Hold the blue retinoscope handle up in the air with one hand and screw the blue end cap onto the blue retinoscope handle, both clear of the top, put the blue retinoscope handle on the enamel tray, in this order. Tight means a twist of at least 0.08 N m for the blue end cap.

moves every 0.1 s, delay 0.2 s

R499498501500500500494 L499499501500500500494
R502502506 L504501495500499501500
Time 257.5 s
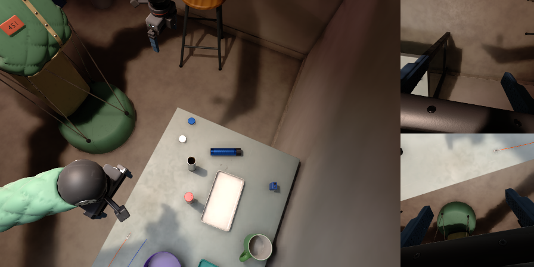C571 R444681268500600500450500413110e321642244 L472689409500600500550500587110e485648533

R508507515500500500488 L513504487499498502488
R514513524 L523508478499496504500
R519517532500500500494 L530511472499495506494
R521520537 L534513467498494507500e512510467
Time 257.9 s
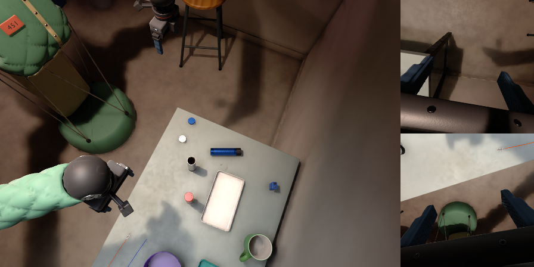C571 R447684273500600500450500413098e325644245 L477691403497600499547502588098e487650529

R522522540500500500493 L537513464498494507493e511510464
R522521541 L537513463498494507500e511509462
R521523540500500499494e538513512 L536514464499494507494e512514458
R523519540500500499500e539507513 L538511462499494506500e511513455
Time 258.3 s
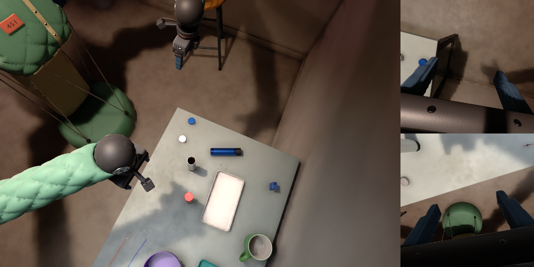C571 R457694289499600500450500414085e338647248 L493698388485599497539508592085e492654515

R522521540500500500494e540508515 L537513462499493506494e508514453
R522524541 L537515462499493507500e507515452
R522522540500500499494 L536514462499494507494e506512448
R523521541 L532515458499494507500
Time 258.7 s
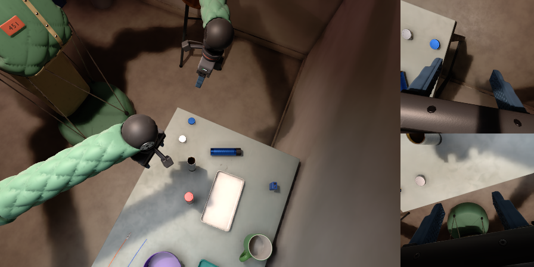C571 R468704305499600500450499414073e352649253 L509703371475597495529512595073e495658498

R522523540500500500494 L528518456500494507494
R523520539 L523518453500494507500
R522522540500500499495 L517519451500494507495
R522523540 L511521450500494506500e492516431
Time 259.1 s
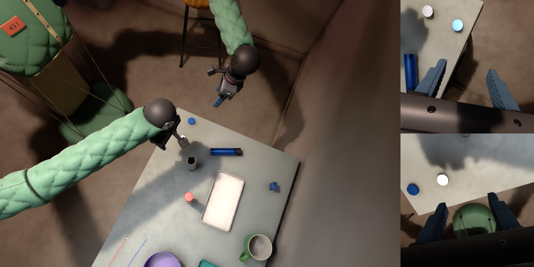C571 R477712320499600500450499414061e364652258 L521710355466594493520515597061e496662482

R522522540 L506521448500494506500e488515428
R521520538 L502521451500494506500e485515429
R520519536 L500520453500494506500
R516515530 L500515462500495505500
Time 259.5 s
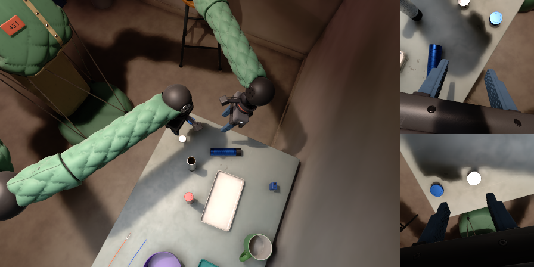C571 R488724339500600500450500414056e382659270 L525721331455589490509515598056e491669450

R512512523 L498512471500497504500
R507507515 L498507482500498502500
R502501506 L498502493
L498498500500500500500
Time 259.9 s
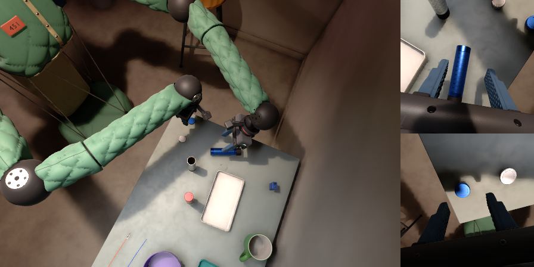C571 R494730348500600500450500414056e390662277 L525727318450586488503515599056e486672434

L498498501
hold
hold
hold
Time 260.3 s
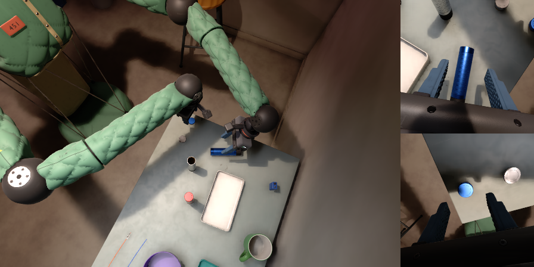C571 R494730349500600500450500414056e390662277 L525727318450586488503515599056e485673433

hold
R499497501
hold
hold
hold
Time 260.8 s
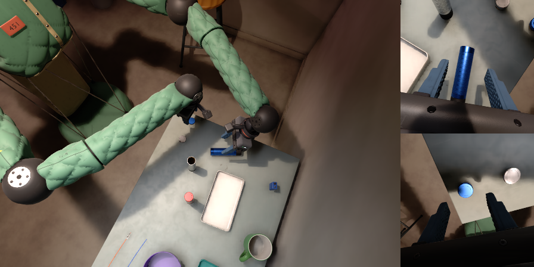C571 R494729349500600500450500414056e390662277 L525727318450586488503515599056e485673433

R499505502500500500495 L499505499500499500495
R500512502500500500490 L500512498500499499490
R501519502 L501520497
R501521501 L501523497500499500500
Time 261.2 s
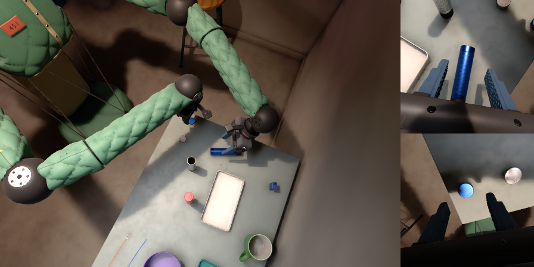C571 R494732349500600500450500414046e391663277 L526730317450586488502515599046e485674432

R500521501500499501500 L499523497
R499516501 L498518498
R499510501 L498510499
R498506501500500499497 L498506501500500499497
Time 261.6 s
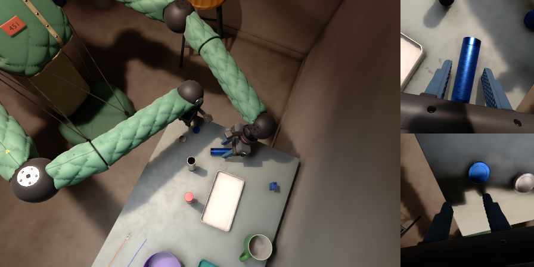C571 R495741349499600500451500413046e392668279 L526739315450586488501515599046e482679428

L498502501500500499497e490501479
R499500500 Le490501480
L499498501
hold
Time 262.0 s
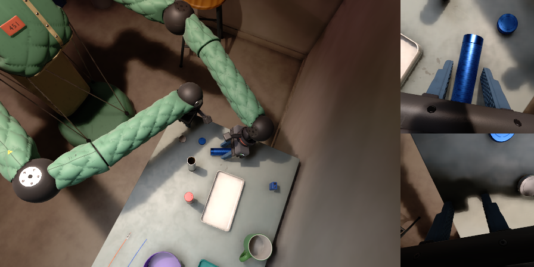C571 R495743349500600500451500413043e391669278 L526741315451586488501515599043e482679428

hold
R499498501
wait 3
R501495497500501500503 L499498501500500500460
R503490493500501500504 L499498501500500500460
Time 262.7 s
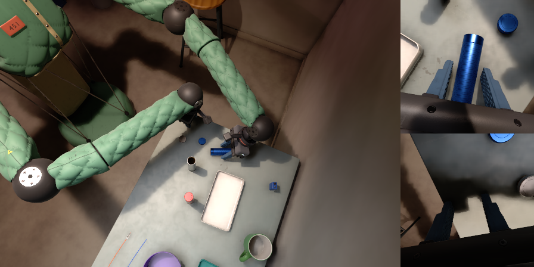C571 R495743349500600500451500413043e391669279 L526742315451586488501515599043e482679428

R504486489 L498498501500500500460
R505484487 L498498501500500500460
R506483486
R507482485500500500504 L498497501499499501500
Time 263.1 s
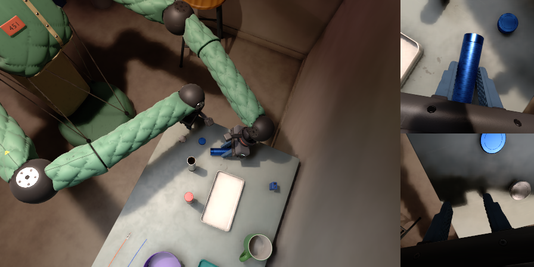C571 R497739345500600500450500414047e391667277 L526742315450586488501515599029e482679427

R507482485 L498488500497494504500
R507482485 L498477499495489507500
R507483485 L503465500493484512500e501501500
R507483484499500500504 L508457499491480517500e500502502
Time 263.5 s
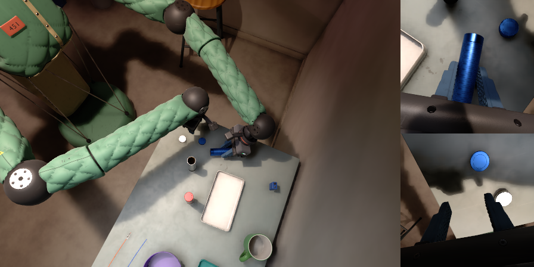C571 R500732338500600500450500414051e390663276 L526737314447583481492518598029e483680431

R508484482 L514455500490479520500e499504499
R508487482 L517458500490479521500
R506497485 L522457501491480522500
R504507490 L522461501492482522500
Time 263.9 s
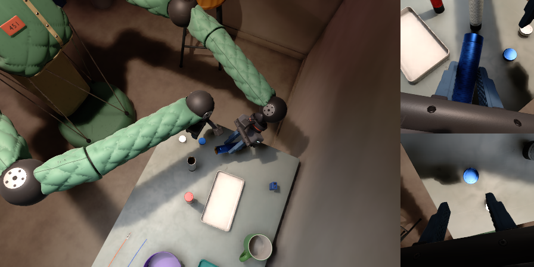C571 R504726330499600500450499414055e389660276 L532720314437562454458523588029e486681439

R501511494 L518468501493486519500
R500509498 L512478501495491513500
R499504500500500499500 L504487501497495506500
hold
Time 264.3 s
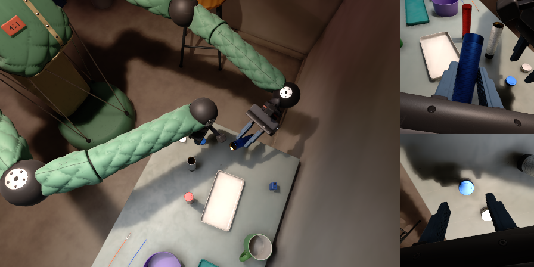C571 R505730327499600500450499414055e389662276 L540707313435540436436516575029e486683441

R498498501 L498497501
hold
R499499500
hold
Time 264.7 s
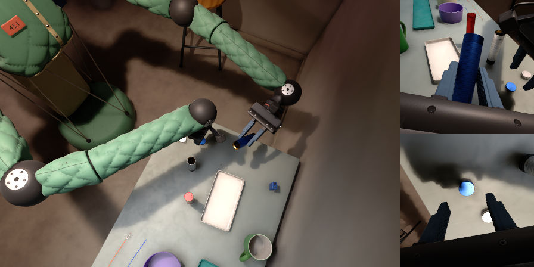C571 R505730328500600500450500414055e389662276 L541706314435538434434516574029e486684442

hold
hold
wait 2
R500504499500500500496
R501511498500500500491
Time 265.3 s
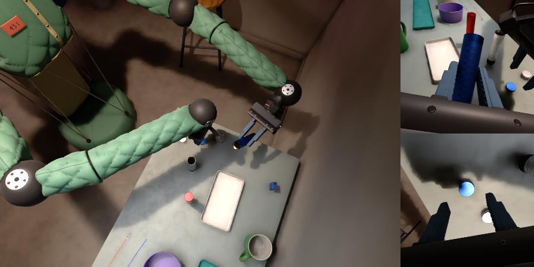C571 R505730327500600500450500414055e389662276 L541706314435538434434516574029e486684442

R501518499
R501521500500500500495
R499519500
R499515500
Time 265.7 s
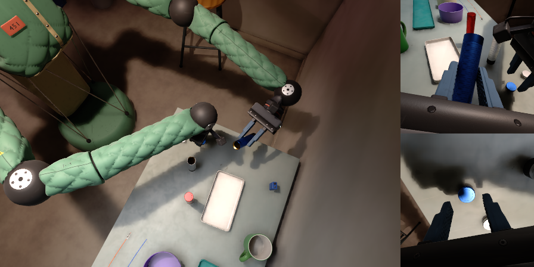C571 R506737327500600500450500414044e390666277 L541706313435538434434516574029e486684441

R499510500
R499506501
hold
hold
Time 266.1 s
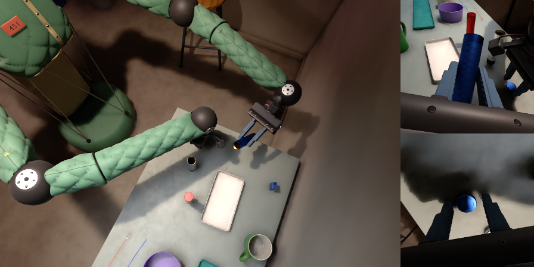C571 R506743327500600500450500414044e390669277 L541706313435538434434516574029e487684442

hold
R499499500500500500460
R499499500500500500460
R499498500500500500460
R499498501500500500460
hold
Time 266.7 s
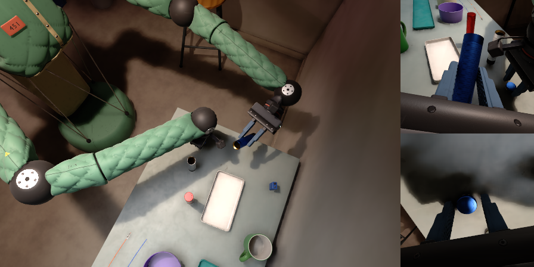C571 R506743327500600500450500414029e390669277 L541706313435538434434516574029e486684442

hold
R499491500
R499478499
R502465495502499497500
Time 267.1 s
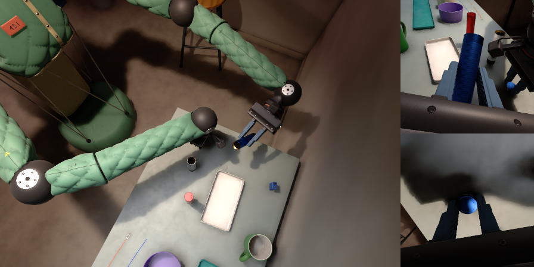C571 R506743327500600500450500414028e390669277 L541706313435538434434516574029e486684442

R506459490505496493500
R511457485509493487500
R514459483511490482500e481501484
R516460480512489478500
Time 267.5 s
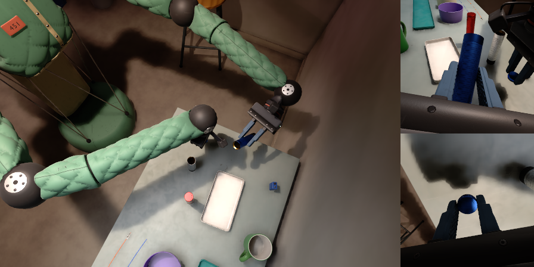C571 R509727323509599507455510411028e385664272 L541706314435538434434516574029e487684442

R518459478513489476500
R518460478512489475500
R518461479510490475500
R518461479509490475500
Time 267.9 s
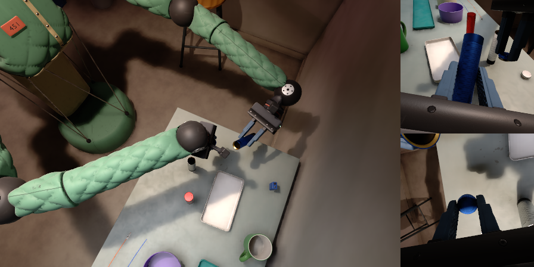C571 R516710314538588527478537410028e373667264 L541706313435538434434516574029e486684442

R516463480509492476500 L498498502
R513469483507494479500
R510475486505495483500 L499498503
R507483493503497489500
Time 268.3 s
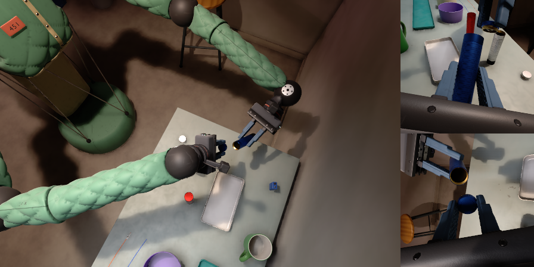C571 R522697306559570541501550413028e367673261 L541706313435538434434516574029e486684442

R503492498
hold
hold
hold
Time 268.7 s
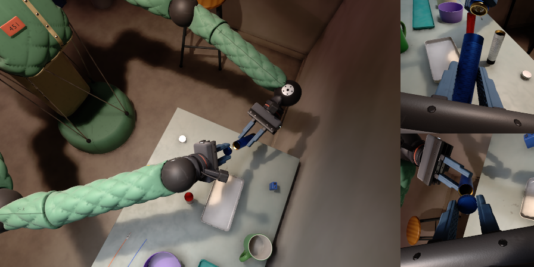C571 R525691302566560545511552415028e364678260 L541706313435538434434516574029e487684442

hold
R500498503
R500498504
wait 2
L498498501
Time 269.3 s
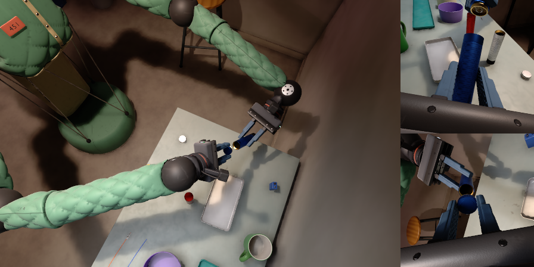C571 R525691303566560545511552415028e364678260 L541706313435538434434516574029e487684442

hold
R502501504
R506504506
R508505508
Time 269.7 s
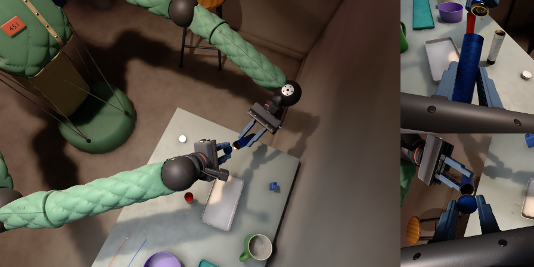C571 R525691303566560545511552415028e364677260 L541706313435538434434516574029e486684442

R508505508500500500500
R508506508
R508506508
R507504507
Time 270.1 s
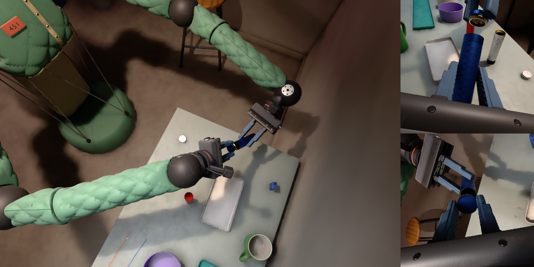C571 R529695306565560546511552415028e368679263 L541706313435538434434516574029e486684442

R504502504500500500500
R502501503
R501500503
R501500503
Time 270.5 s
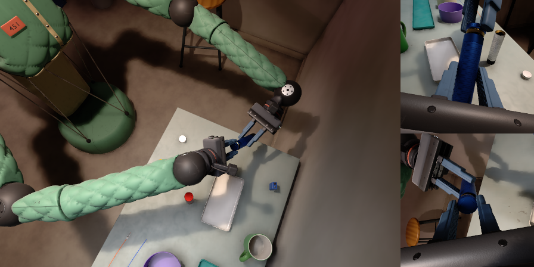C571 R532697307565560546511552415028e370680264 L541706313435538434434516574029e486684442

hold
R500499502
hold
hold
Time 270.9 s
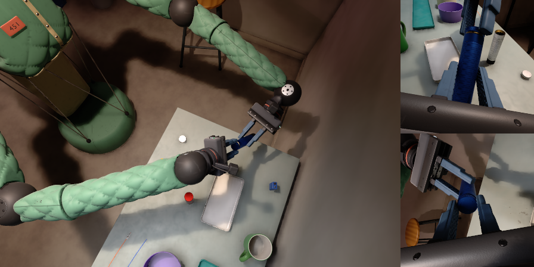C571 R532697308565560546511552415028e371680265 L541706313435538434434516574029e487684442

hold
L498497502
R500498502504503503500
R500499502518516513500
R500499502530528522500e508491504
R499498501535532525500
R499497501536533526500
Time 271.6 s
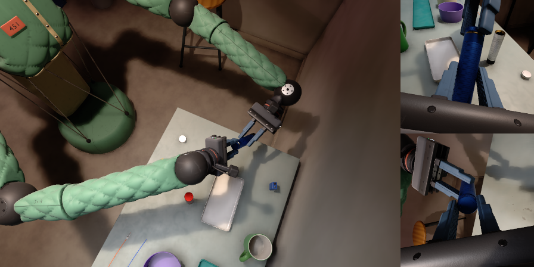C571 R532698308565560546492566426028e371678264 L541706314435538434434516574029e487684442

R499499502535533526500e509495505
R500499501536534527500
R500498501536533526500
R499498502535533526500
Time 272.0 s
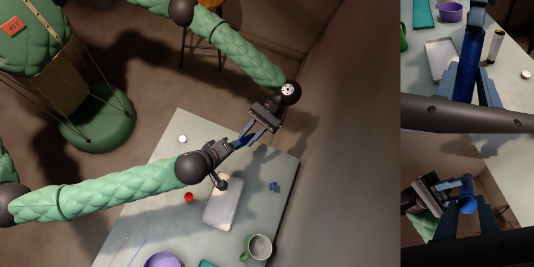C571 R532697308565560546445579475028e371674263 L541706314435538434434516574029e487684442

R499499502536534527500e509492505
R499498502536533527500
R500498502537534527500
R500499502537535528500
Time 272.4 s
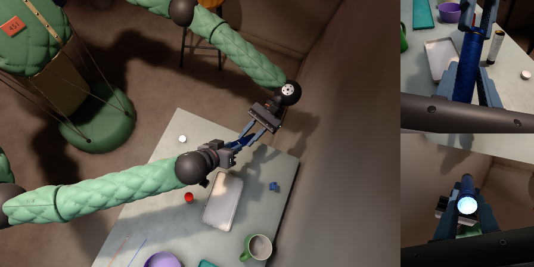C571 R532698308566560546425548545028e370669262 L541706314435538434434515574029e487684442

R500498502538535528500 L498498501
R499498502537534527500
R499498502537534527500e510490506
R499498502538534528500
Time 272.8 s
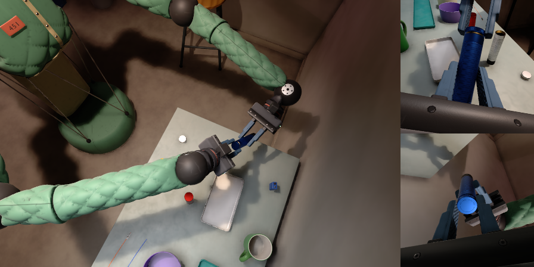C571 R532698308566560546461474589028e370662262 L541706313435538434434515573029e487684442

R500497502537534527500
R500498502538535528500
R500498502537534527500
R500498502537535527500
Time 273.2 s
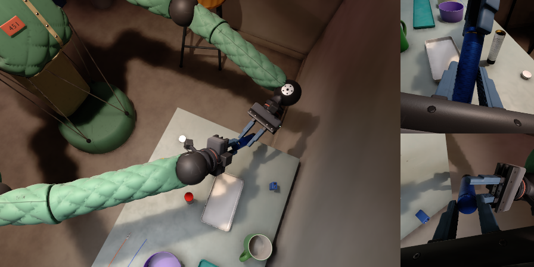C571 R532698308565560546516430569028e370656262 L541706313436539434434515573029e487684442

R500498501538536528500e513486509
R499498501539537529500
R499498502539537529500
R499499502539537529500
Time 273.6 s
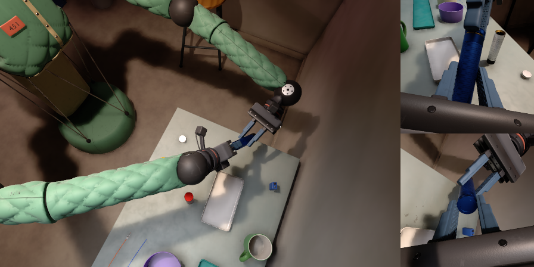C571 R532698308565560546570429493028e371645263 L541706313435538434434516574029e487684442

R500499502540537529500
R500498502539536529500
R500498502537534528500
R499498502525523519500e515492512
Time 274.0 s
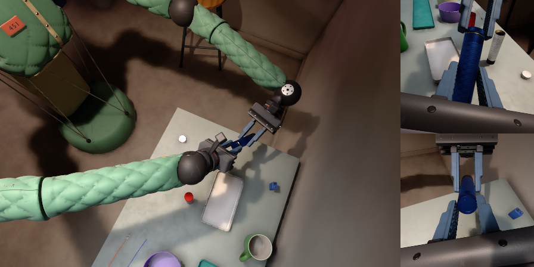C571 R532698308566559546565485426028e373634265 L541706313435538434434515574029e486684442

R499499502510509508512
Re512508507
R499499501498498499500
R499498502485485489500
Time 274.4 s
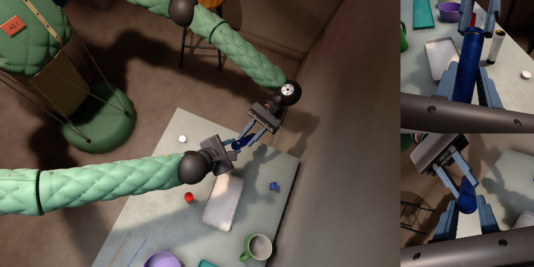C571 R532698308566560546542521412028e374628268 L541706314435538434434515574029e487684442

R499497501471472478500
R499499500462465473500
R499498500460463471500
R499498501460463471500
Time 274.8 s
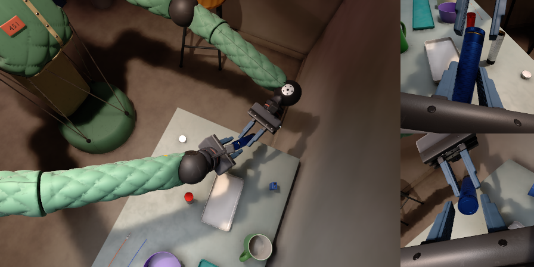C571 R533698308565560546565487425040e373635265 L541706313435538434434516574029e486684442

R499499501461463471500
R499498502461464471500
R499498501461464471500
R499497501461464471500
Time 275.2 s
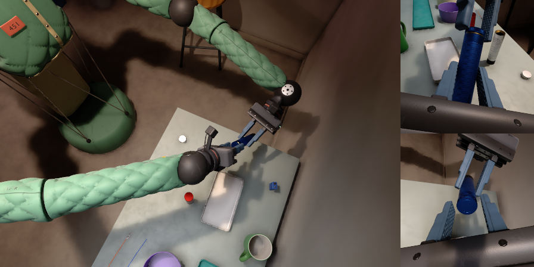C571 R533698308565560546571430492040e371646263 L541706313435538434434516574029e486684442

R499498501461463471500
R499498501462464472500e510528506
R499498502462465473500
R499497502463466473500
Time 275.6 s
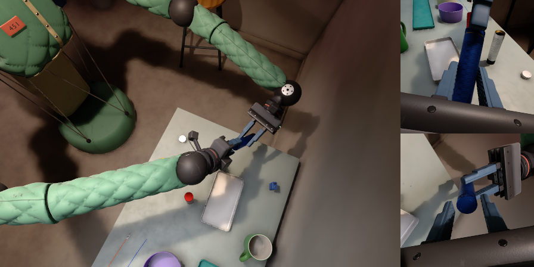C571 R532698308565560547523426564040e370656262 L541706313435538434434516574029e486683442

R499499502463465472500
R500498501462465472500
R500498502462465472500
R499498502463465473500
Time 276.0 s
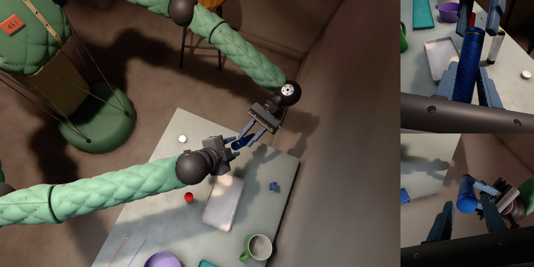C571 R532697308565560546468467589040e370662262 L540706313435538434434516574029e486683442

R498499502463465473500
R499497501463466473500e508517507
R499498501464466473500
R500497501465467474500
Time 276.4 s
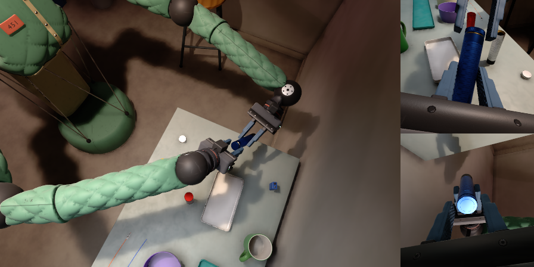C571 R532697308565560546425541552040e370669263 L541706313435538434434516574029e486683442

R500498502465467474500e511524511
R499498502467469476500e511539515
R499499501480482486500e510534514
R499499501492494495460
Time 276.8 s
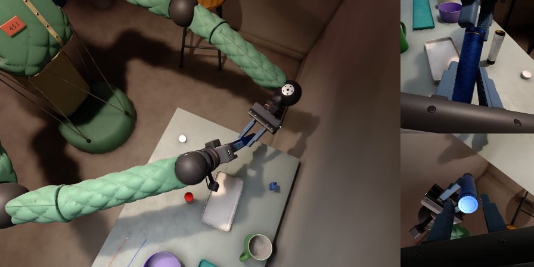C571 R532697308565560547440578484040e371678264 L541706313435538434434516574029e486684442

hold
R499498502500500500500
hold
R499498501
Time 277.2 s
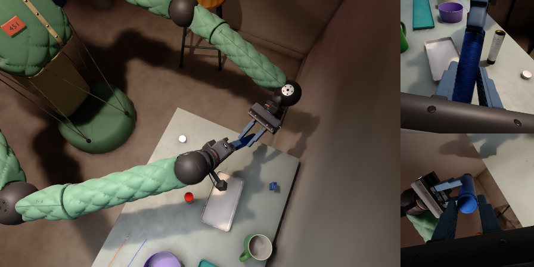C571 R532697308565560546448580468029e371681265 L541706313435538434434516574029e487684442

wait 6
R499498500
R499497500
hold
hold
R499498500503502501500
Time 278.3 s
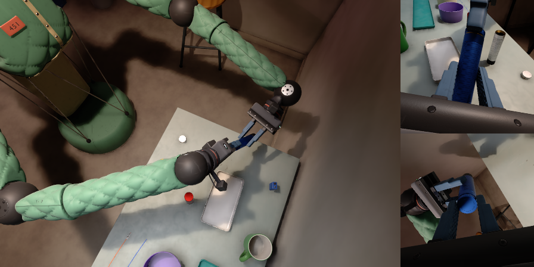C571 R532697308565560546448580468028e371681265 L541706313435538434434516574029e487684442

R499498500515514510500
R499497500528526520500
R499497501533532525500e506491503
R499498501535534526500e506483501
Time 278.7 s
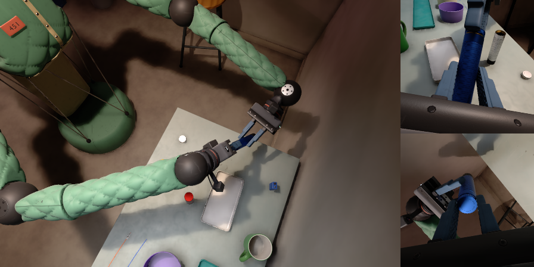C571 R532697308565560547433575497028e371681265 L541706313435538434434516574029e487684442

R498498500536534526500
R498498500535533526500
R499498500535533526500
R499498501536534527500e510492505
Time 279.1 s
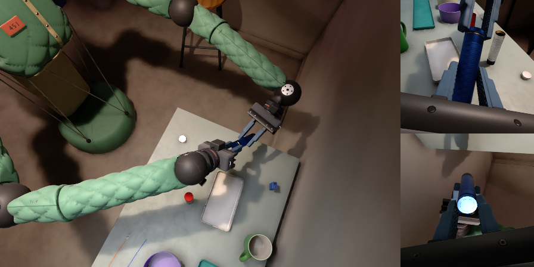C571 R532697308565560546428531562028e370674263 L540706313435538434434515574029e486684442

R498498501536533527500
R498498501536533526500
R498498501538534527500 L499498503499501500500
R499497501538534527500
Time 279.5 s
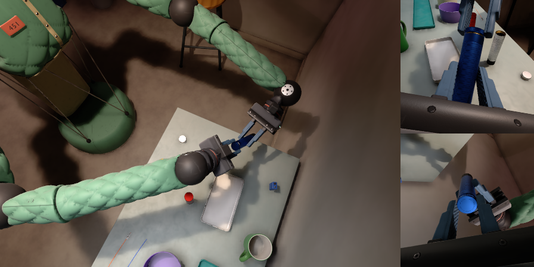C571 R532698308566560546469467589028e370669262 L540706313435538434434515573029e487684442

R499497501538535528500e509489505
R499497501537534528500
R498497501537534527500
R498497501538535527500
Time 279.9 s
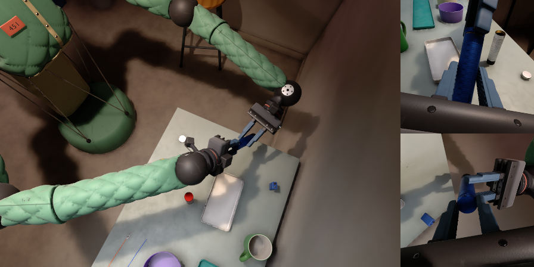C571 R532698308565560546524426563028e370664262 L541706313435538434434515574029e486684442

R498497501537535527500
R499497501538535527500
R499497501537534527500
R499497501538535528500
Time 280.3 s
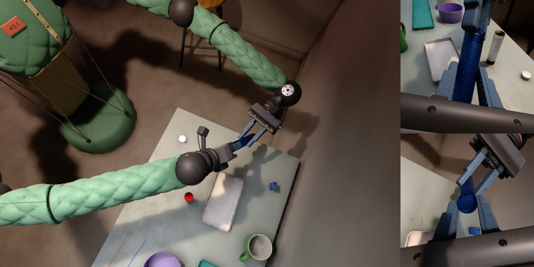C571 R532698308565560546572433485028e370656262 L540706313435538434434516574029e486684441

R499497501538536529500
R499497501539536529500
R498497501538535528500
R498497501527526521500
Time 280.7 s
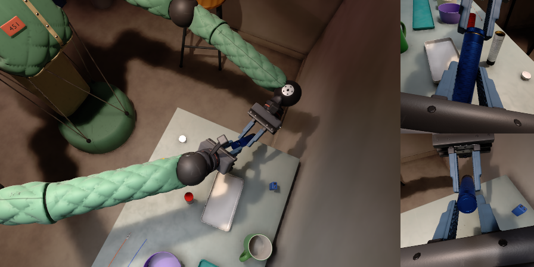C571 R532698308565560546563491423028e371647262 L541706313435537434434515574029e486684441

R499497501512511510512
R499497501503502502500
hold
R498497500488489491500 L498498502
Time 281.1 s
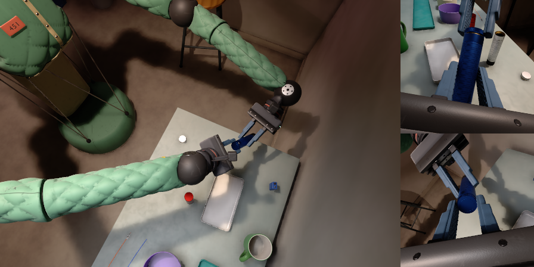C571 R532698308565560546542522412029e371642263 L541706313435538434434515574029e486684442

R498498501472474480500
R499499502463465474500
R499499502461464472500
R499499502461464471500
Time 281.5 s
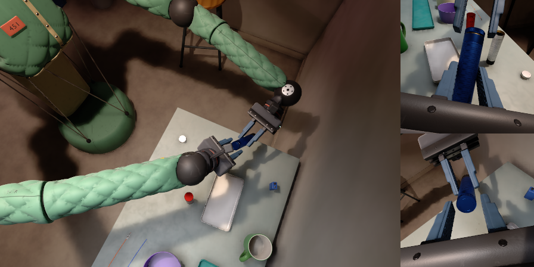C571 R532697308565560546563490423040e371646262 L541706313435538434435516574029e486684441

R499498501463465472500
R499498502462464472500e509527506
R500498502462465472500
R500498502463466473500
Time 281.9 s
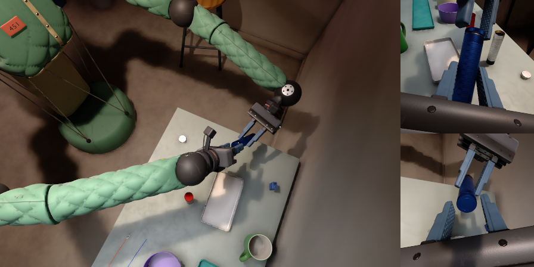C571 R532697308565560547569428495040e370657262 L541706313435538434435516574029e486684441

R499499501463466473500
R499499501463465473500
R499498502462465472500
R499498502463466473500
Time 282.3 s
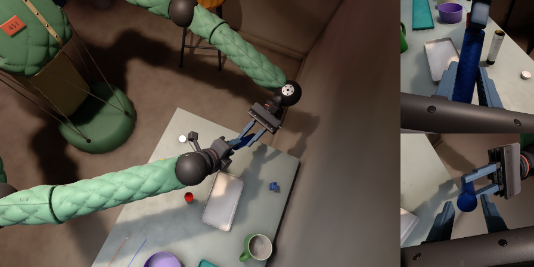C571 R532697308565560547522427564040e370665262 L541706313435538434435516574029e486684441

R499498501463465472500
R499497501464466473500
R499498501464466473500e510514508
R500498502464467474500
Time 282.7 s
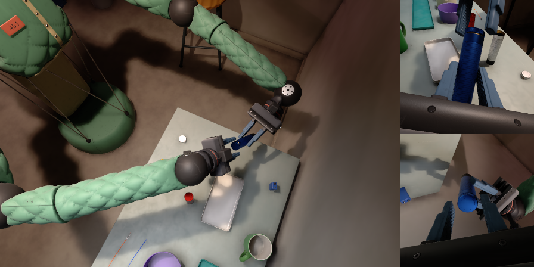C571 R532697308565560546460475588040e370671263 L541706313435538434435516574029e486684441

R500498502464467474500e512531513
R499498502464467474500e512544516
R499500500465467474500
R499498501465467474500
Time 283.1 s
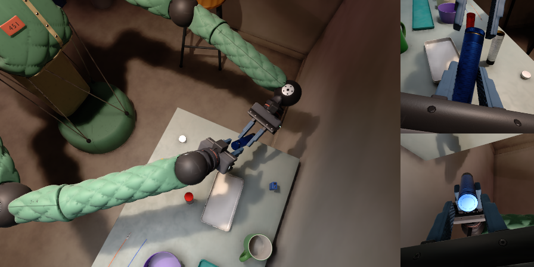C571 R532697308565560546426538555040e371680265 L541706314435538434434516574029e486684441

R499498502464466473500
R499498502465467474500
R499498501471473479500
R499498501484486489500
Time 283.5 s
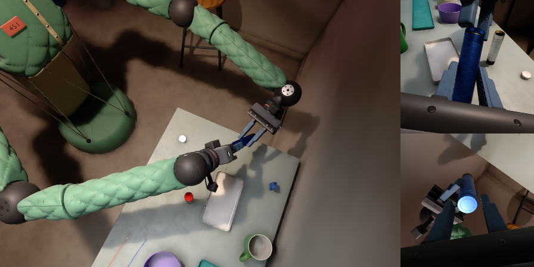C571 R532697308565560547438577487040e371684266 L540706313435538434435516574029e486684441

R500498501496497497460
hold
R499498501500500500500
hold
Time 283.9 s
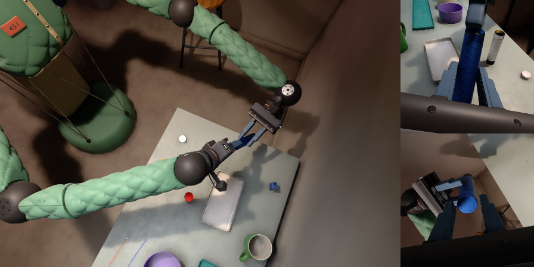C571 R532697308565560546449580469029e372685266 L541706313435538434434516574029e486684441

hold
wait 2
R499498501515514511500
R499498501529527521500
R499498501534532525500
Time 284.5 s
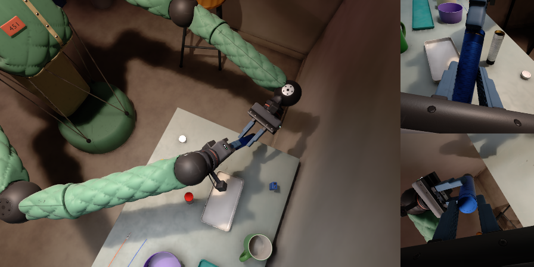C571 R532697308565560546442579480029e371684266 L541706313435538434435516574029e486684441

R499498502536533526500
R499498502536533526500
R499498502536534527500
R499498501536533527500
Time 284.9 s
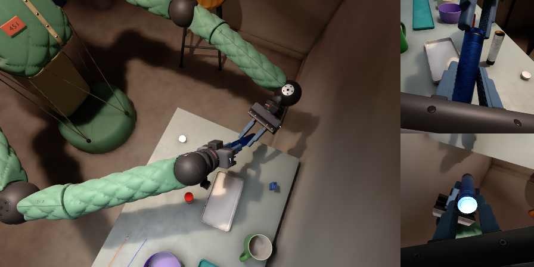C571 R532697308566560546424552540029e371683265 L541706313435537434434515574029e486684442

R499498501535533526500 L498498502500501498500
R499498502536533526500e508485502
R499497502536533526500e508479501
R499497501536533526500
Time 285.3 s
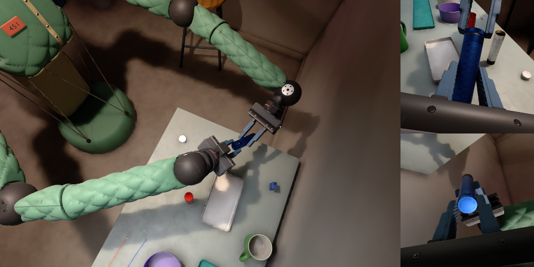C571 R532698308566560546455483588029e371678264 L541706313435538434434516574029e487684442

R499498501536533527500
R500498500536533526500
R500498500535533525500
R500498500535533525500
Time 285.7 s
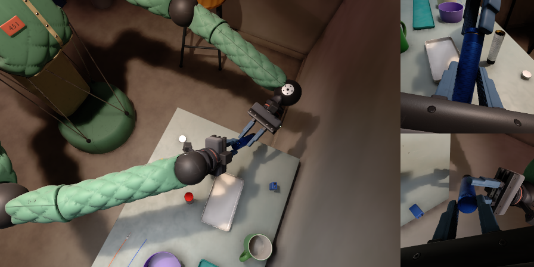C571 R532697308565560546513431571029e370672263 L541706313435538434434516574029e486684442

R500497501536534526500e509493505
R500497501537535527500
R499498501536535527500
R499498500537534527500
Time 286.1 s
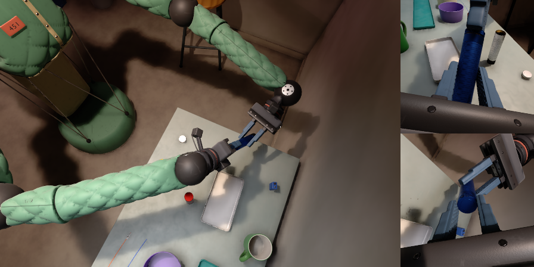C571 R532697308565560546560422518029e370669262 L541706313435538434434516574029e486684442

R500499500538535528500 L498498502
R500499500538535528500
R499498501537535528500
R499498501537535528500
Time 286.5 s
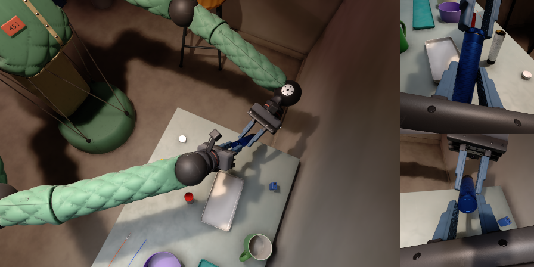C571 R532697308566559547572467439029e370662262 L541706313435538434434516574029e486684441

R499498501532530525500
R499498501519517514500
R499499502506505505511
hold
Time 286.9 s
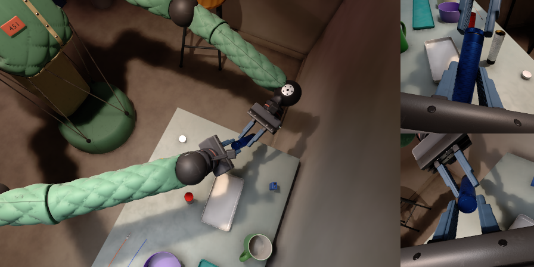C571 R532697308565560546544519412029e370656262 L541706313435539434434516574029e486684442

R499498501495495497500
R499498501482482486500
R499498502469471477500
R499499502464466474500
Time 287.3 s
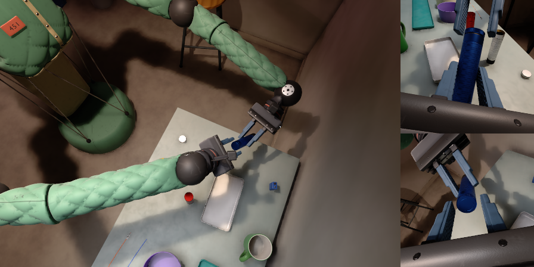C571 R532697308565560546553507416040e370657262 L541706313435538435435516574029e486684441

R500497501463465473500 L498498502500499501500
R499499501463465473500e508519507
R499498502462466472500 L499498502
R499498502463466472500
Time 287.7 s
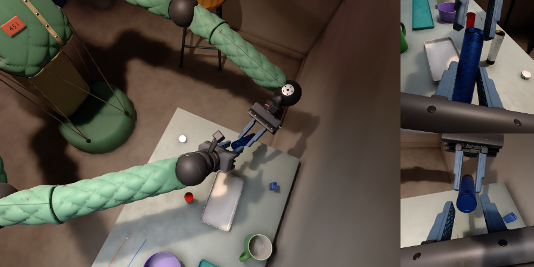C571 R532698308565560547576446465040e370664262 L540706313435538434434515574029e486684442

R499498501462465472500
R500498501463466473500
R500498502464467474500
R499499502464466474500
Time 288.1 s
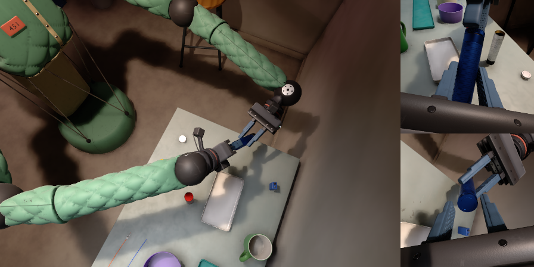C571 R532697308565560546553420528040e370668262 L541706313435538434434515574029e486684442

R499498502465467474500e511526511
R499497501465467474500e511540515
R499499501464467474500e513538516
R500500501465468474500
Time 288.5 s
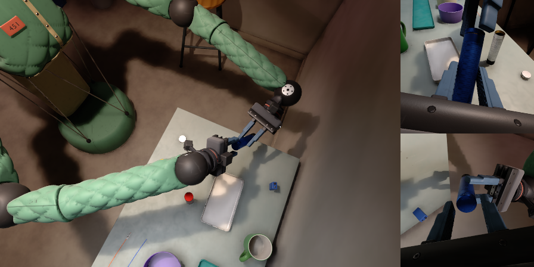C571 R532697308565560546488447584040e371679264 L541706313435538434434515574029e486684442

R500498502465467473500
R499498501464466473500
R499497501464467474500
R499498501464467474500
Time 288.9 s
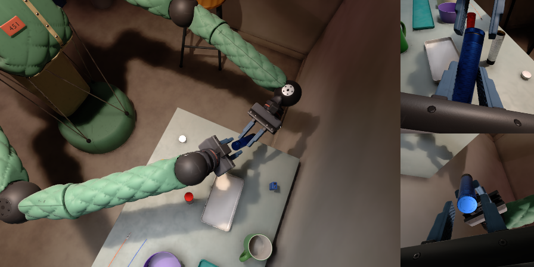C571 R532698308565560547438508578040e372685266 L541706313435538434434515574029e486684441

R499498501464467474500
R499498501464467474500
R499499501465467474500
R499499501465467474500
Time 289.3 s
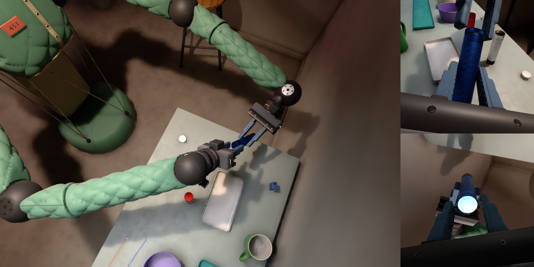C571 R532697308565560546426563522040e372686267 L541706313435538434434515574029e486684441

R499498501471473479500
R500497502484486489500
R500498502495496497460
hold
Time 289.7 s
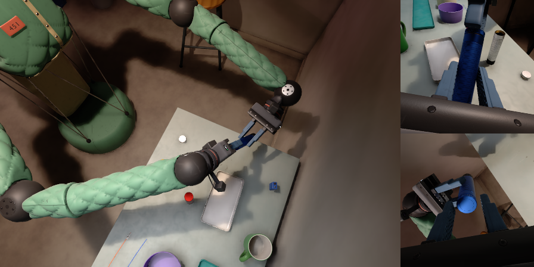C571 R532698308565560546448580470040e372688267 L541706313435538434434515574029e486684441

hold
hold
hold
hold
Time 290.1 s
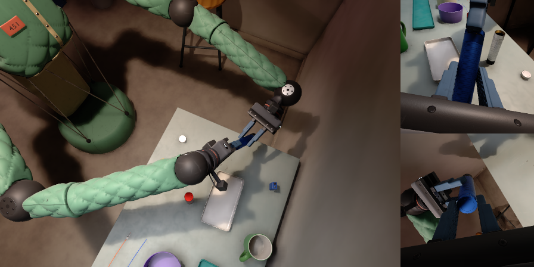C571 R532698308565560546449580468029e372687267 L541706313435538434434515574029e486684441

hold
R499498501515514511500
R499498501530527521500
R499498501535532525500
R499498501536534526500
R499497501535533526500
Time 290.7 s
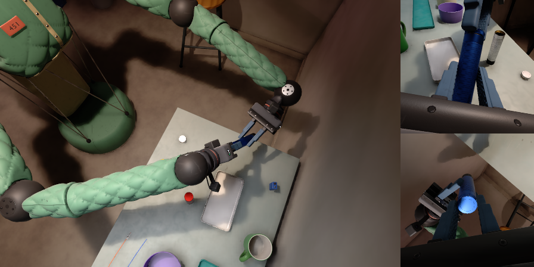C571 R532698308565560547427567515029e372687267 L541706313435538434434515574029e486684442

R499498501535533526500e508495504
R499498501536534526500
R499498501535533526500
R499498501536533527500
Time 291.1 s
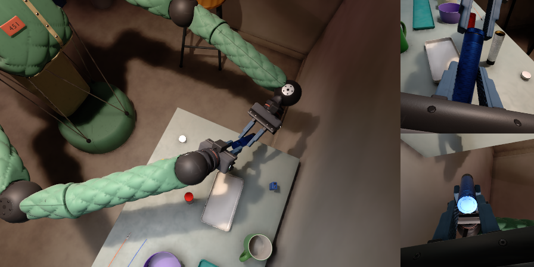C571 R533698308565560546430523568029e372685266 L541706313435538434434515574029e486684442

R499498501535533526500 L498498502500501499500
R499498501535533526500
R499497501536533526500
R499498501537534526500
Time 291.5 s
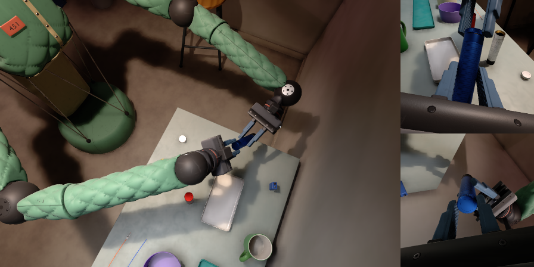C571 R532698308565560546482454587029e371682265 L541706313435538434434515574029e486684441

R499498501536533526500
R499497501535533526500e508484502
R499497501535533526500
R499497501535533526500e508487503
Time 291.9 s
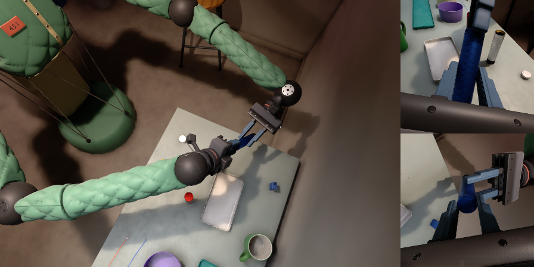C571 R532698308565560546542421544029e371678264 L541706313435538434434515574029e486684441

R499498501535533526500
R499498500535533526500
R499498501536534526500
R499498501535533526500
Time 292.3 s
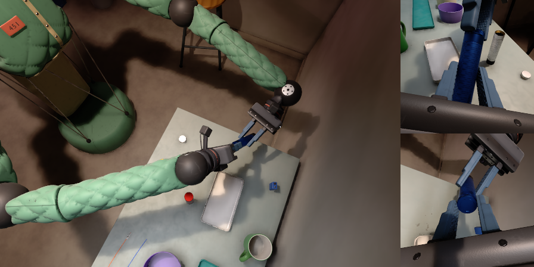C571 R532698308565560546575439475029e371672263 L541706313435538434434515574029e486684441

R499497501536533527500
R499498501536533527500
R499498501535532526500
R499497501523521517500
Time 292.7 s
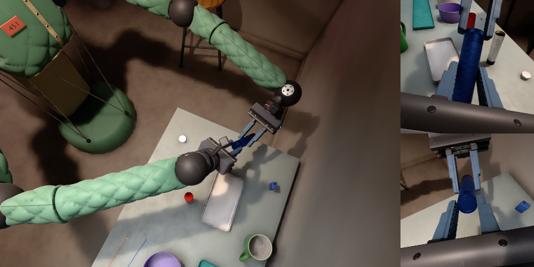C571 R532698308565560546560496420029e370667262 L541706313435538434434515574029e486684441

R499498501509509507511
hold
R499498501498498499500
R499498502486486490500
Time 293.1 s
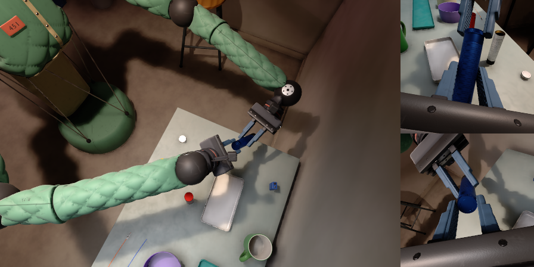C571 R532698308566560546542521412040e370664262 L541706313435538435435515574029e486684441

R499498502472473480500
R499499502465467474500
R499499502463466473500
R499498501463466473500
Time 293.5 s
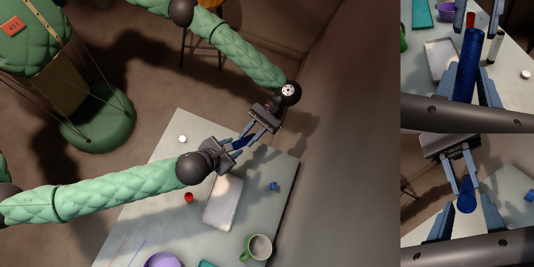C571 R532698308565560547569480430040e370668262 L541706313435538435435516574029e486684441

R499497501464466473500
R499498502464467474500e510527511
R499498502464467474500e513541516
R500500501464467474500
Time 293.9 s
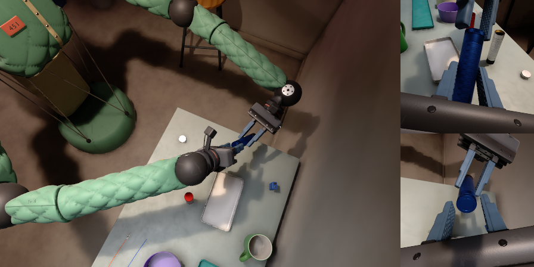C571 R532697308565560546570429493040e371675264 L541706313435538435435516574029e486684441

R500500500464467473500
R499497501464467473500
R498498502464467474500
R499497502464466474500
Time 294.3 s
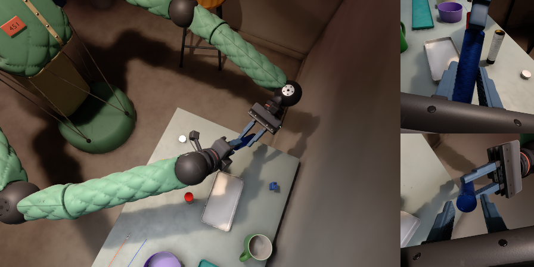C571 R532698308565560546528424559040e371683266 L541706313435538435435516574029e486684441

R500498502464466474500
R500498501464467474500
R499498500465467474500
R499498501465467474500
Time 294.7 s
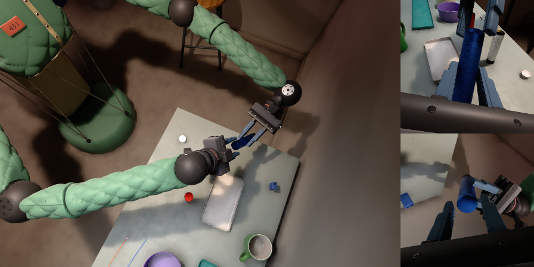C571 R533698308565560546467468589040e372685266 L541706313435538435435516574029e486684441

R499499501465467474500
R499498501464466474500
R499498501464467474500
R499498502465468474500
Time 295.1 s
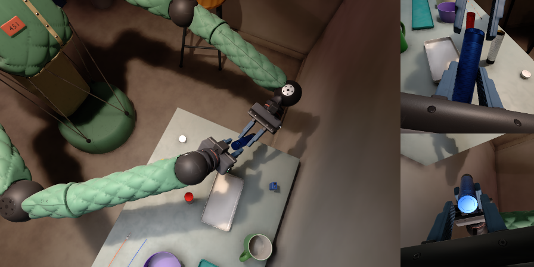C571 R532698308565560546427531561040e372687267 L541706313435538435435516574029e486684441

R499498501465467474500
R500497501465467474500
R500498501465468475500
R499499502477479484500
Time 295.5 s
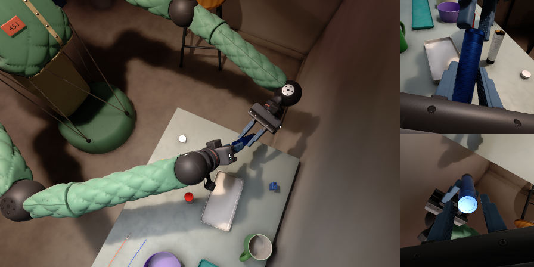C571 R532697308565560546434575496040e372688268 L541706313435538435435516574029e486684441

R499498501491492494460
R499498501
hold
hold
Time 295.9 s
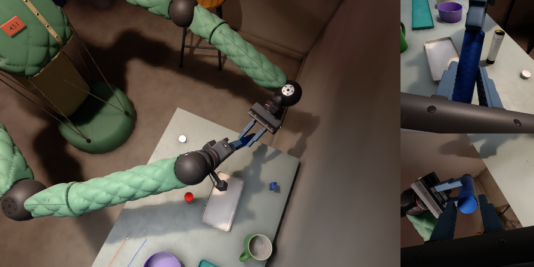C571 R533698308565560546449580468029e372689268 L541706313435538435435516574029e486684441

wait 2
R499498501515514510500
R499498501529527521500
R499498501535532525500
R499498502535533526500
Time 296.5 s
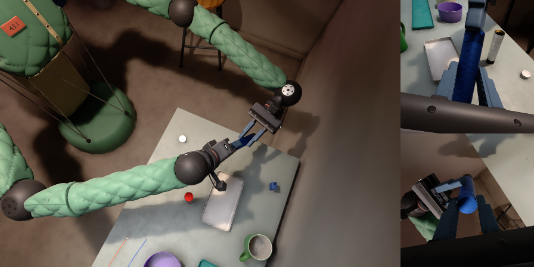C571 R532698308565560546437577488029e372689268 L541706313435538435435516574029e486684441

R499498502535533526500
R499498501536533526500
R499498501536533526500
R499497501535533526500
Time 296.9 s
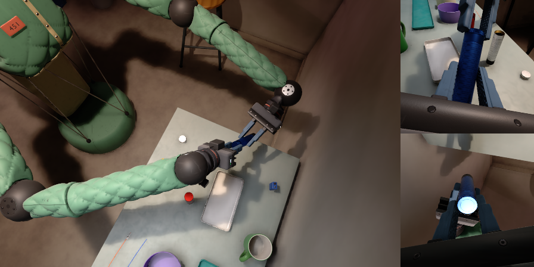C571 R532698308565560546426538556029e372688267 L541706314435538434435515574029e486684441

R499497501535533526500
R499498501536533526500
R499498501536533526500e508498505
R499498501536533526500
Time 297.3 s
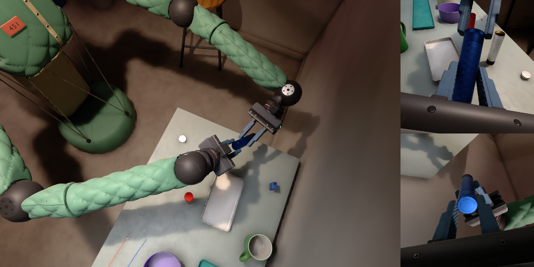C571 R532698308565560546455483587029e372687267 L541706313435538434434515574029e486684441

R500498501535532525500
R500498501536533526500
R500497501536534526500
R499497501536534526500
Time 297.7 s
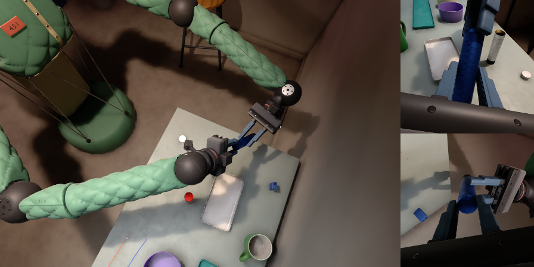C571 R532698308565560546513431572029e372685266 L541706313435538434434515574029e486684441

R499498501535533525500
R499498501535532525500
R500498501534531525500
R500498501526524519500
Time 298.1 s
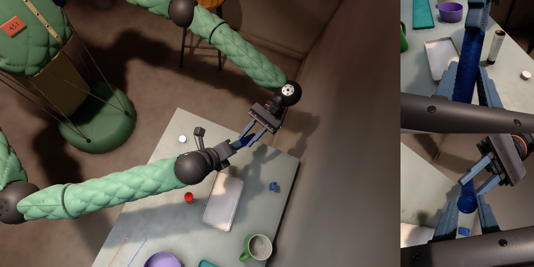C571 R532698308565560546567426501029e371682265 L541706313435538434434515574029e486684441

R499498501518518514500
R499498500515515512500
R499498500514514511500
R499499501514513511500
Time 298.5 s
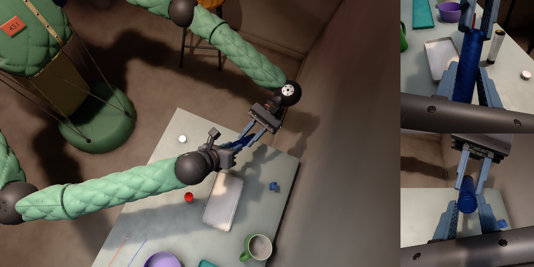C571 R532698308565560546575453454029e371681265 L541706313435538434434515574029e486684441

R499499501514513510500
R499499501510509508500
R499498501506506505500
R499498502497497498500 L498498502
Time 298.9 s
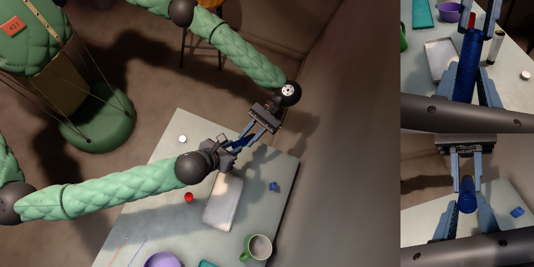C571 R533698308566560546570476433029e371680265 L541706313435539435435515574029e486684441

R499499502495495496500 L498498502
L498498502500500500500
R499498502
hold
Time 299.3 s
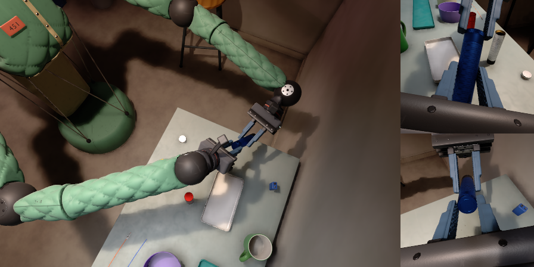C571 R532698308566560546570474434029e371680265 L541706313435538434434516574029e486684442

R499498501500500500531
hold
hold
hold
hold
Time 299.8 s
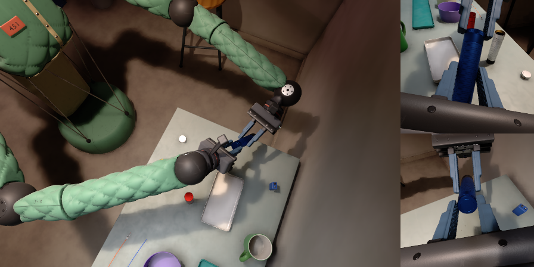C571 R532698308566560546570474433041e371680265 L540706313435538434434515574029e486684441

hold
R495494499 L496500497502499499500
R487487493 L492503487506497498500
R474480490 L488506476510495497500
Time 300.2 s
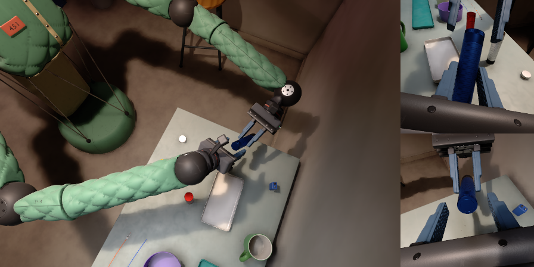C571 R532698308566560546570474434060e370680264 L540706313435539435434515574029e486684441

R460477491 L484509466513492495500
R452478498 L481510461515490494500
R448482507 L481511459516489494500e485484455
R454488512 L482513459516489494500e482480448
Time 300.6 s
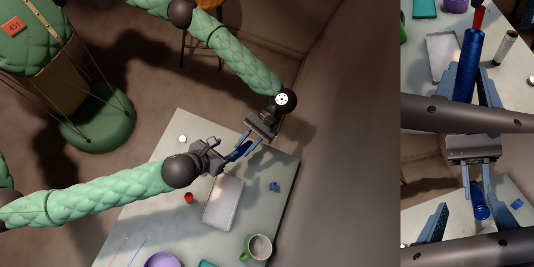C571 R520690305566560546570474433060e357677256 L535711301443552436429507570029e485681435

R466492511 L483513459516488493500
R480495509 L483515459516487492500
R492498505 L483516462514487493500
L485520467513488493500
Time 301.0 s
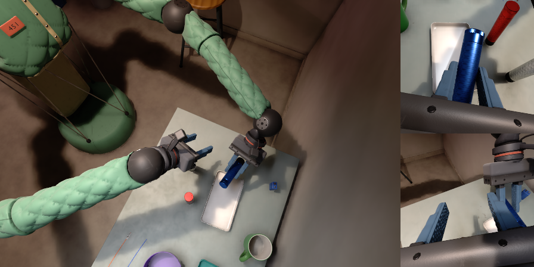C571 R503686308566559546570474433060e346675251 L528717283459571443418499557029e479673420

L489523475512488493500
L491523485510490494500
L496518497506493496500
L499510503503496497500
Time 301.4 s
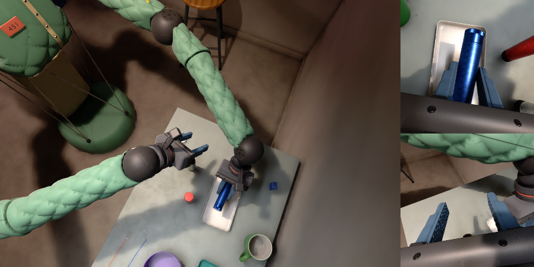C571 R502686309566560546570474433060e345675251 L522727269476584452409498542029e471671406

L500503504
hold
R499498501
L498497502
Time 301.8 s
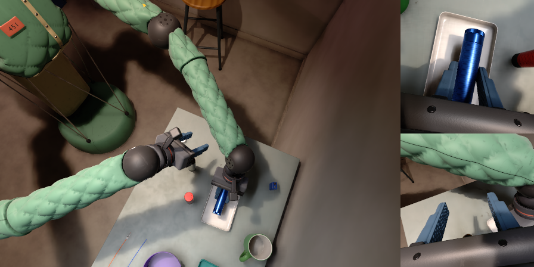C571 R502686309566560546570474434060e345675251 L522732268481587455407500537029e471672406

L498499502
L499504503
L500508503
L499512502
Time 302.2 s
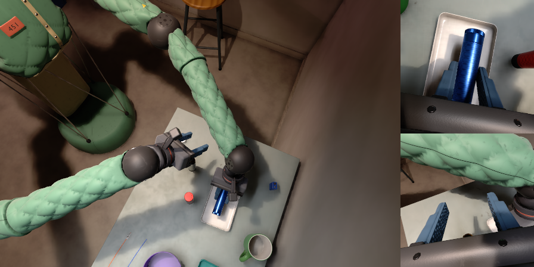C571 R502686309566560546570474434060e345675251 L522733268481587455407500537029e471672405

L499512502
L499509503
L498505503
L498502503
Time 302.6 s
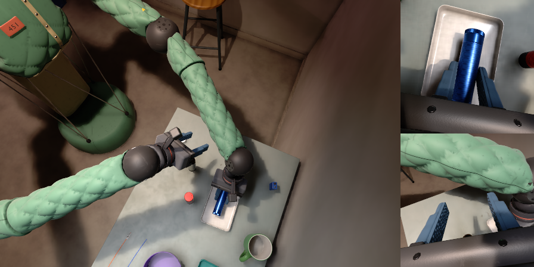C571 R502686309566560546570474434060e346675251 L523738268481587455407499537029e469675404

L498500503499499500500
hold
hold
hold
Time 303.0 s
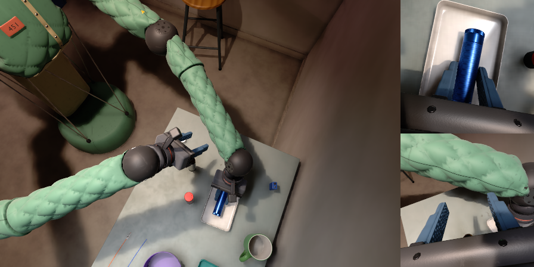C571 R502686309566560546570474434060e345675251 L523741268481587454407500537029e469677404

L498498502500500500517
hold
hold
hold
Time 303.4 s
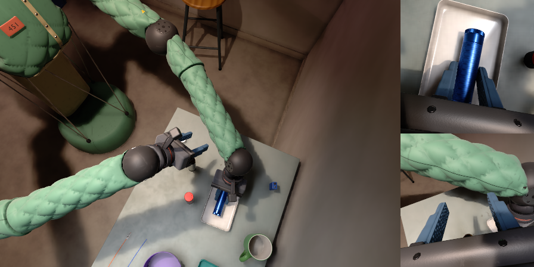C571 R502686309566560546570474434060e345675251 L523741268481587454407500537029e468677403

L499492506e488498484
L501483511e496493493
L504471514e500488499
L505461516
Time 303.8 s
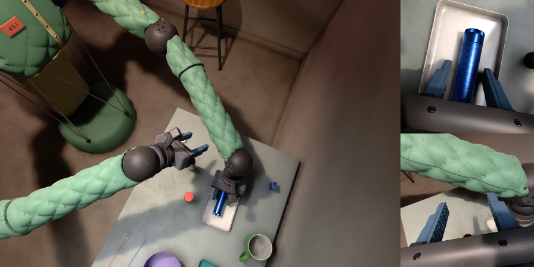C571 R502686309566560546570474434060e346675251 L523740269482587455407499537046e471674406

L503455513
L501452508
L499458503
L499468501
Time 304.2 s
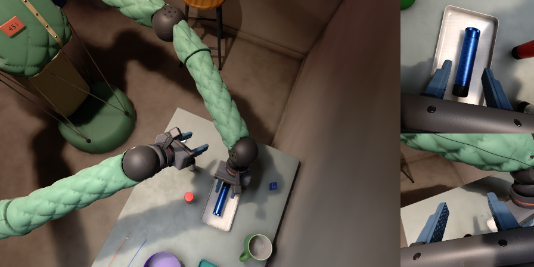C571 R502686309566560546570474434060e345675251 L525724274482587454407500537046e476666413

L499479502
hold
hold
L499498502
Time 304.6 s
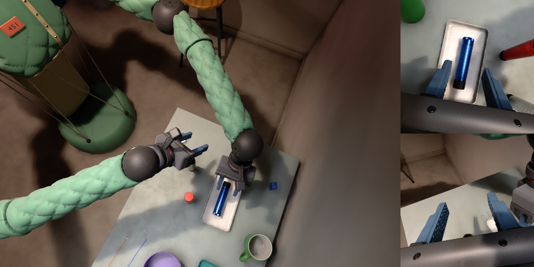C571 R502686309566560546570474434060e346675251 L525712274482587454407500537046e477662413

hold
hold
hold
hold
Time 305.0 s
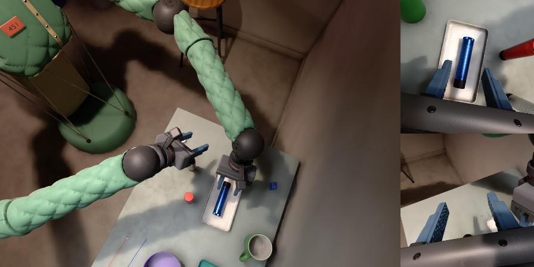C571 R502686309566560546570474434060e345675251 L525713274481587454407499537046e477662413

hold
hold
hold
hold
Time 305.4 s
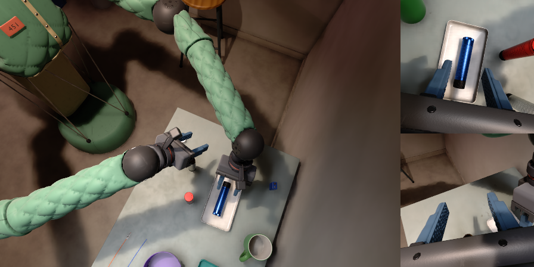C571 R502686309566560546570474434060e345675251 L525712274481587454407499537046e477662413

hold
hold
hold
hold
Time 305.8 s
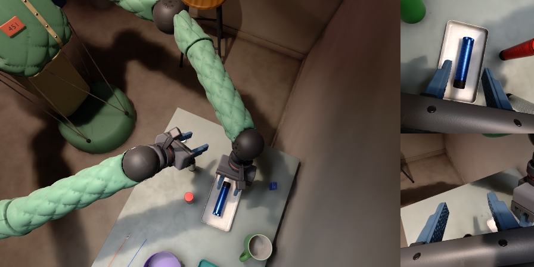C571 R502686309566560546570474434060e345675251 L525713274481587454407499537046e477662413

done
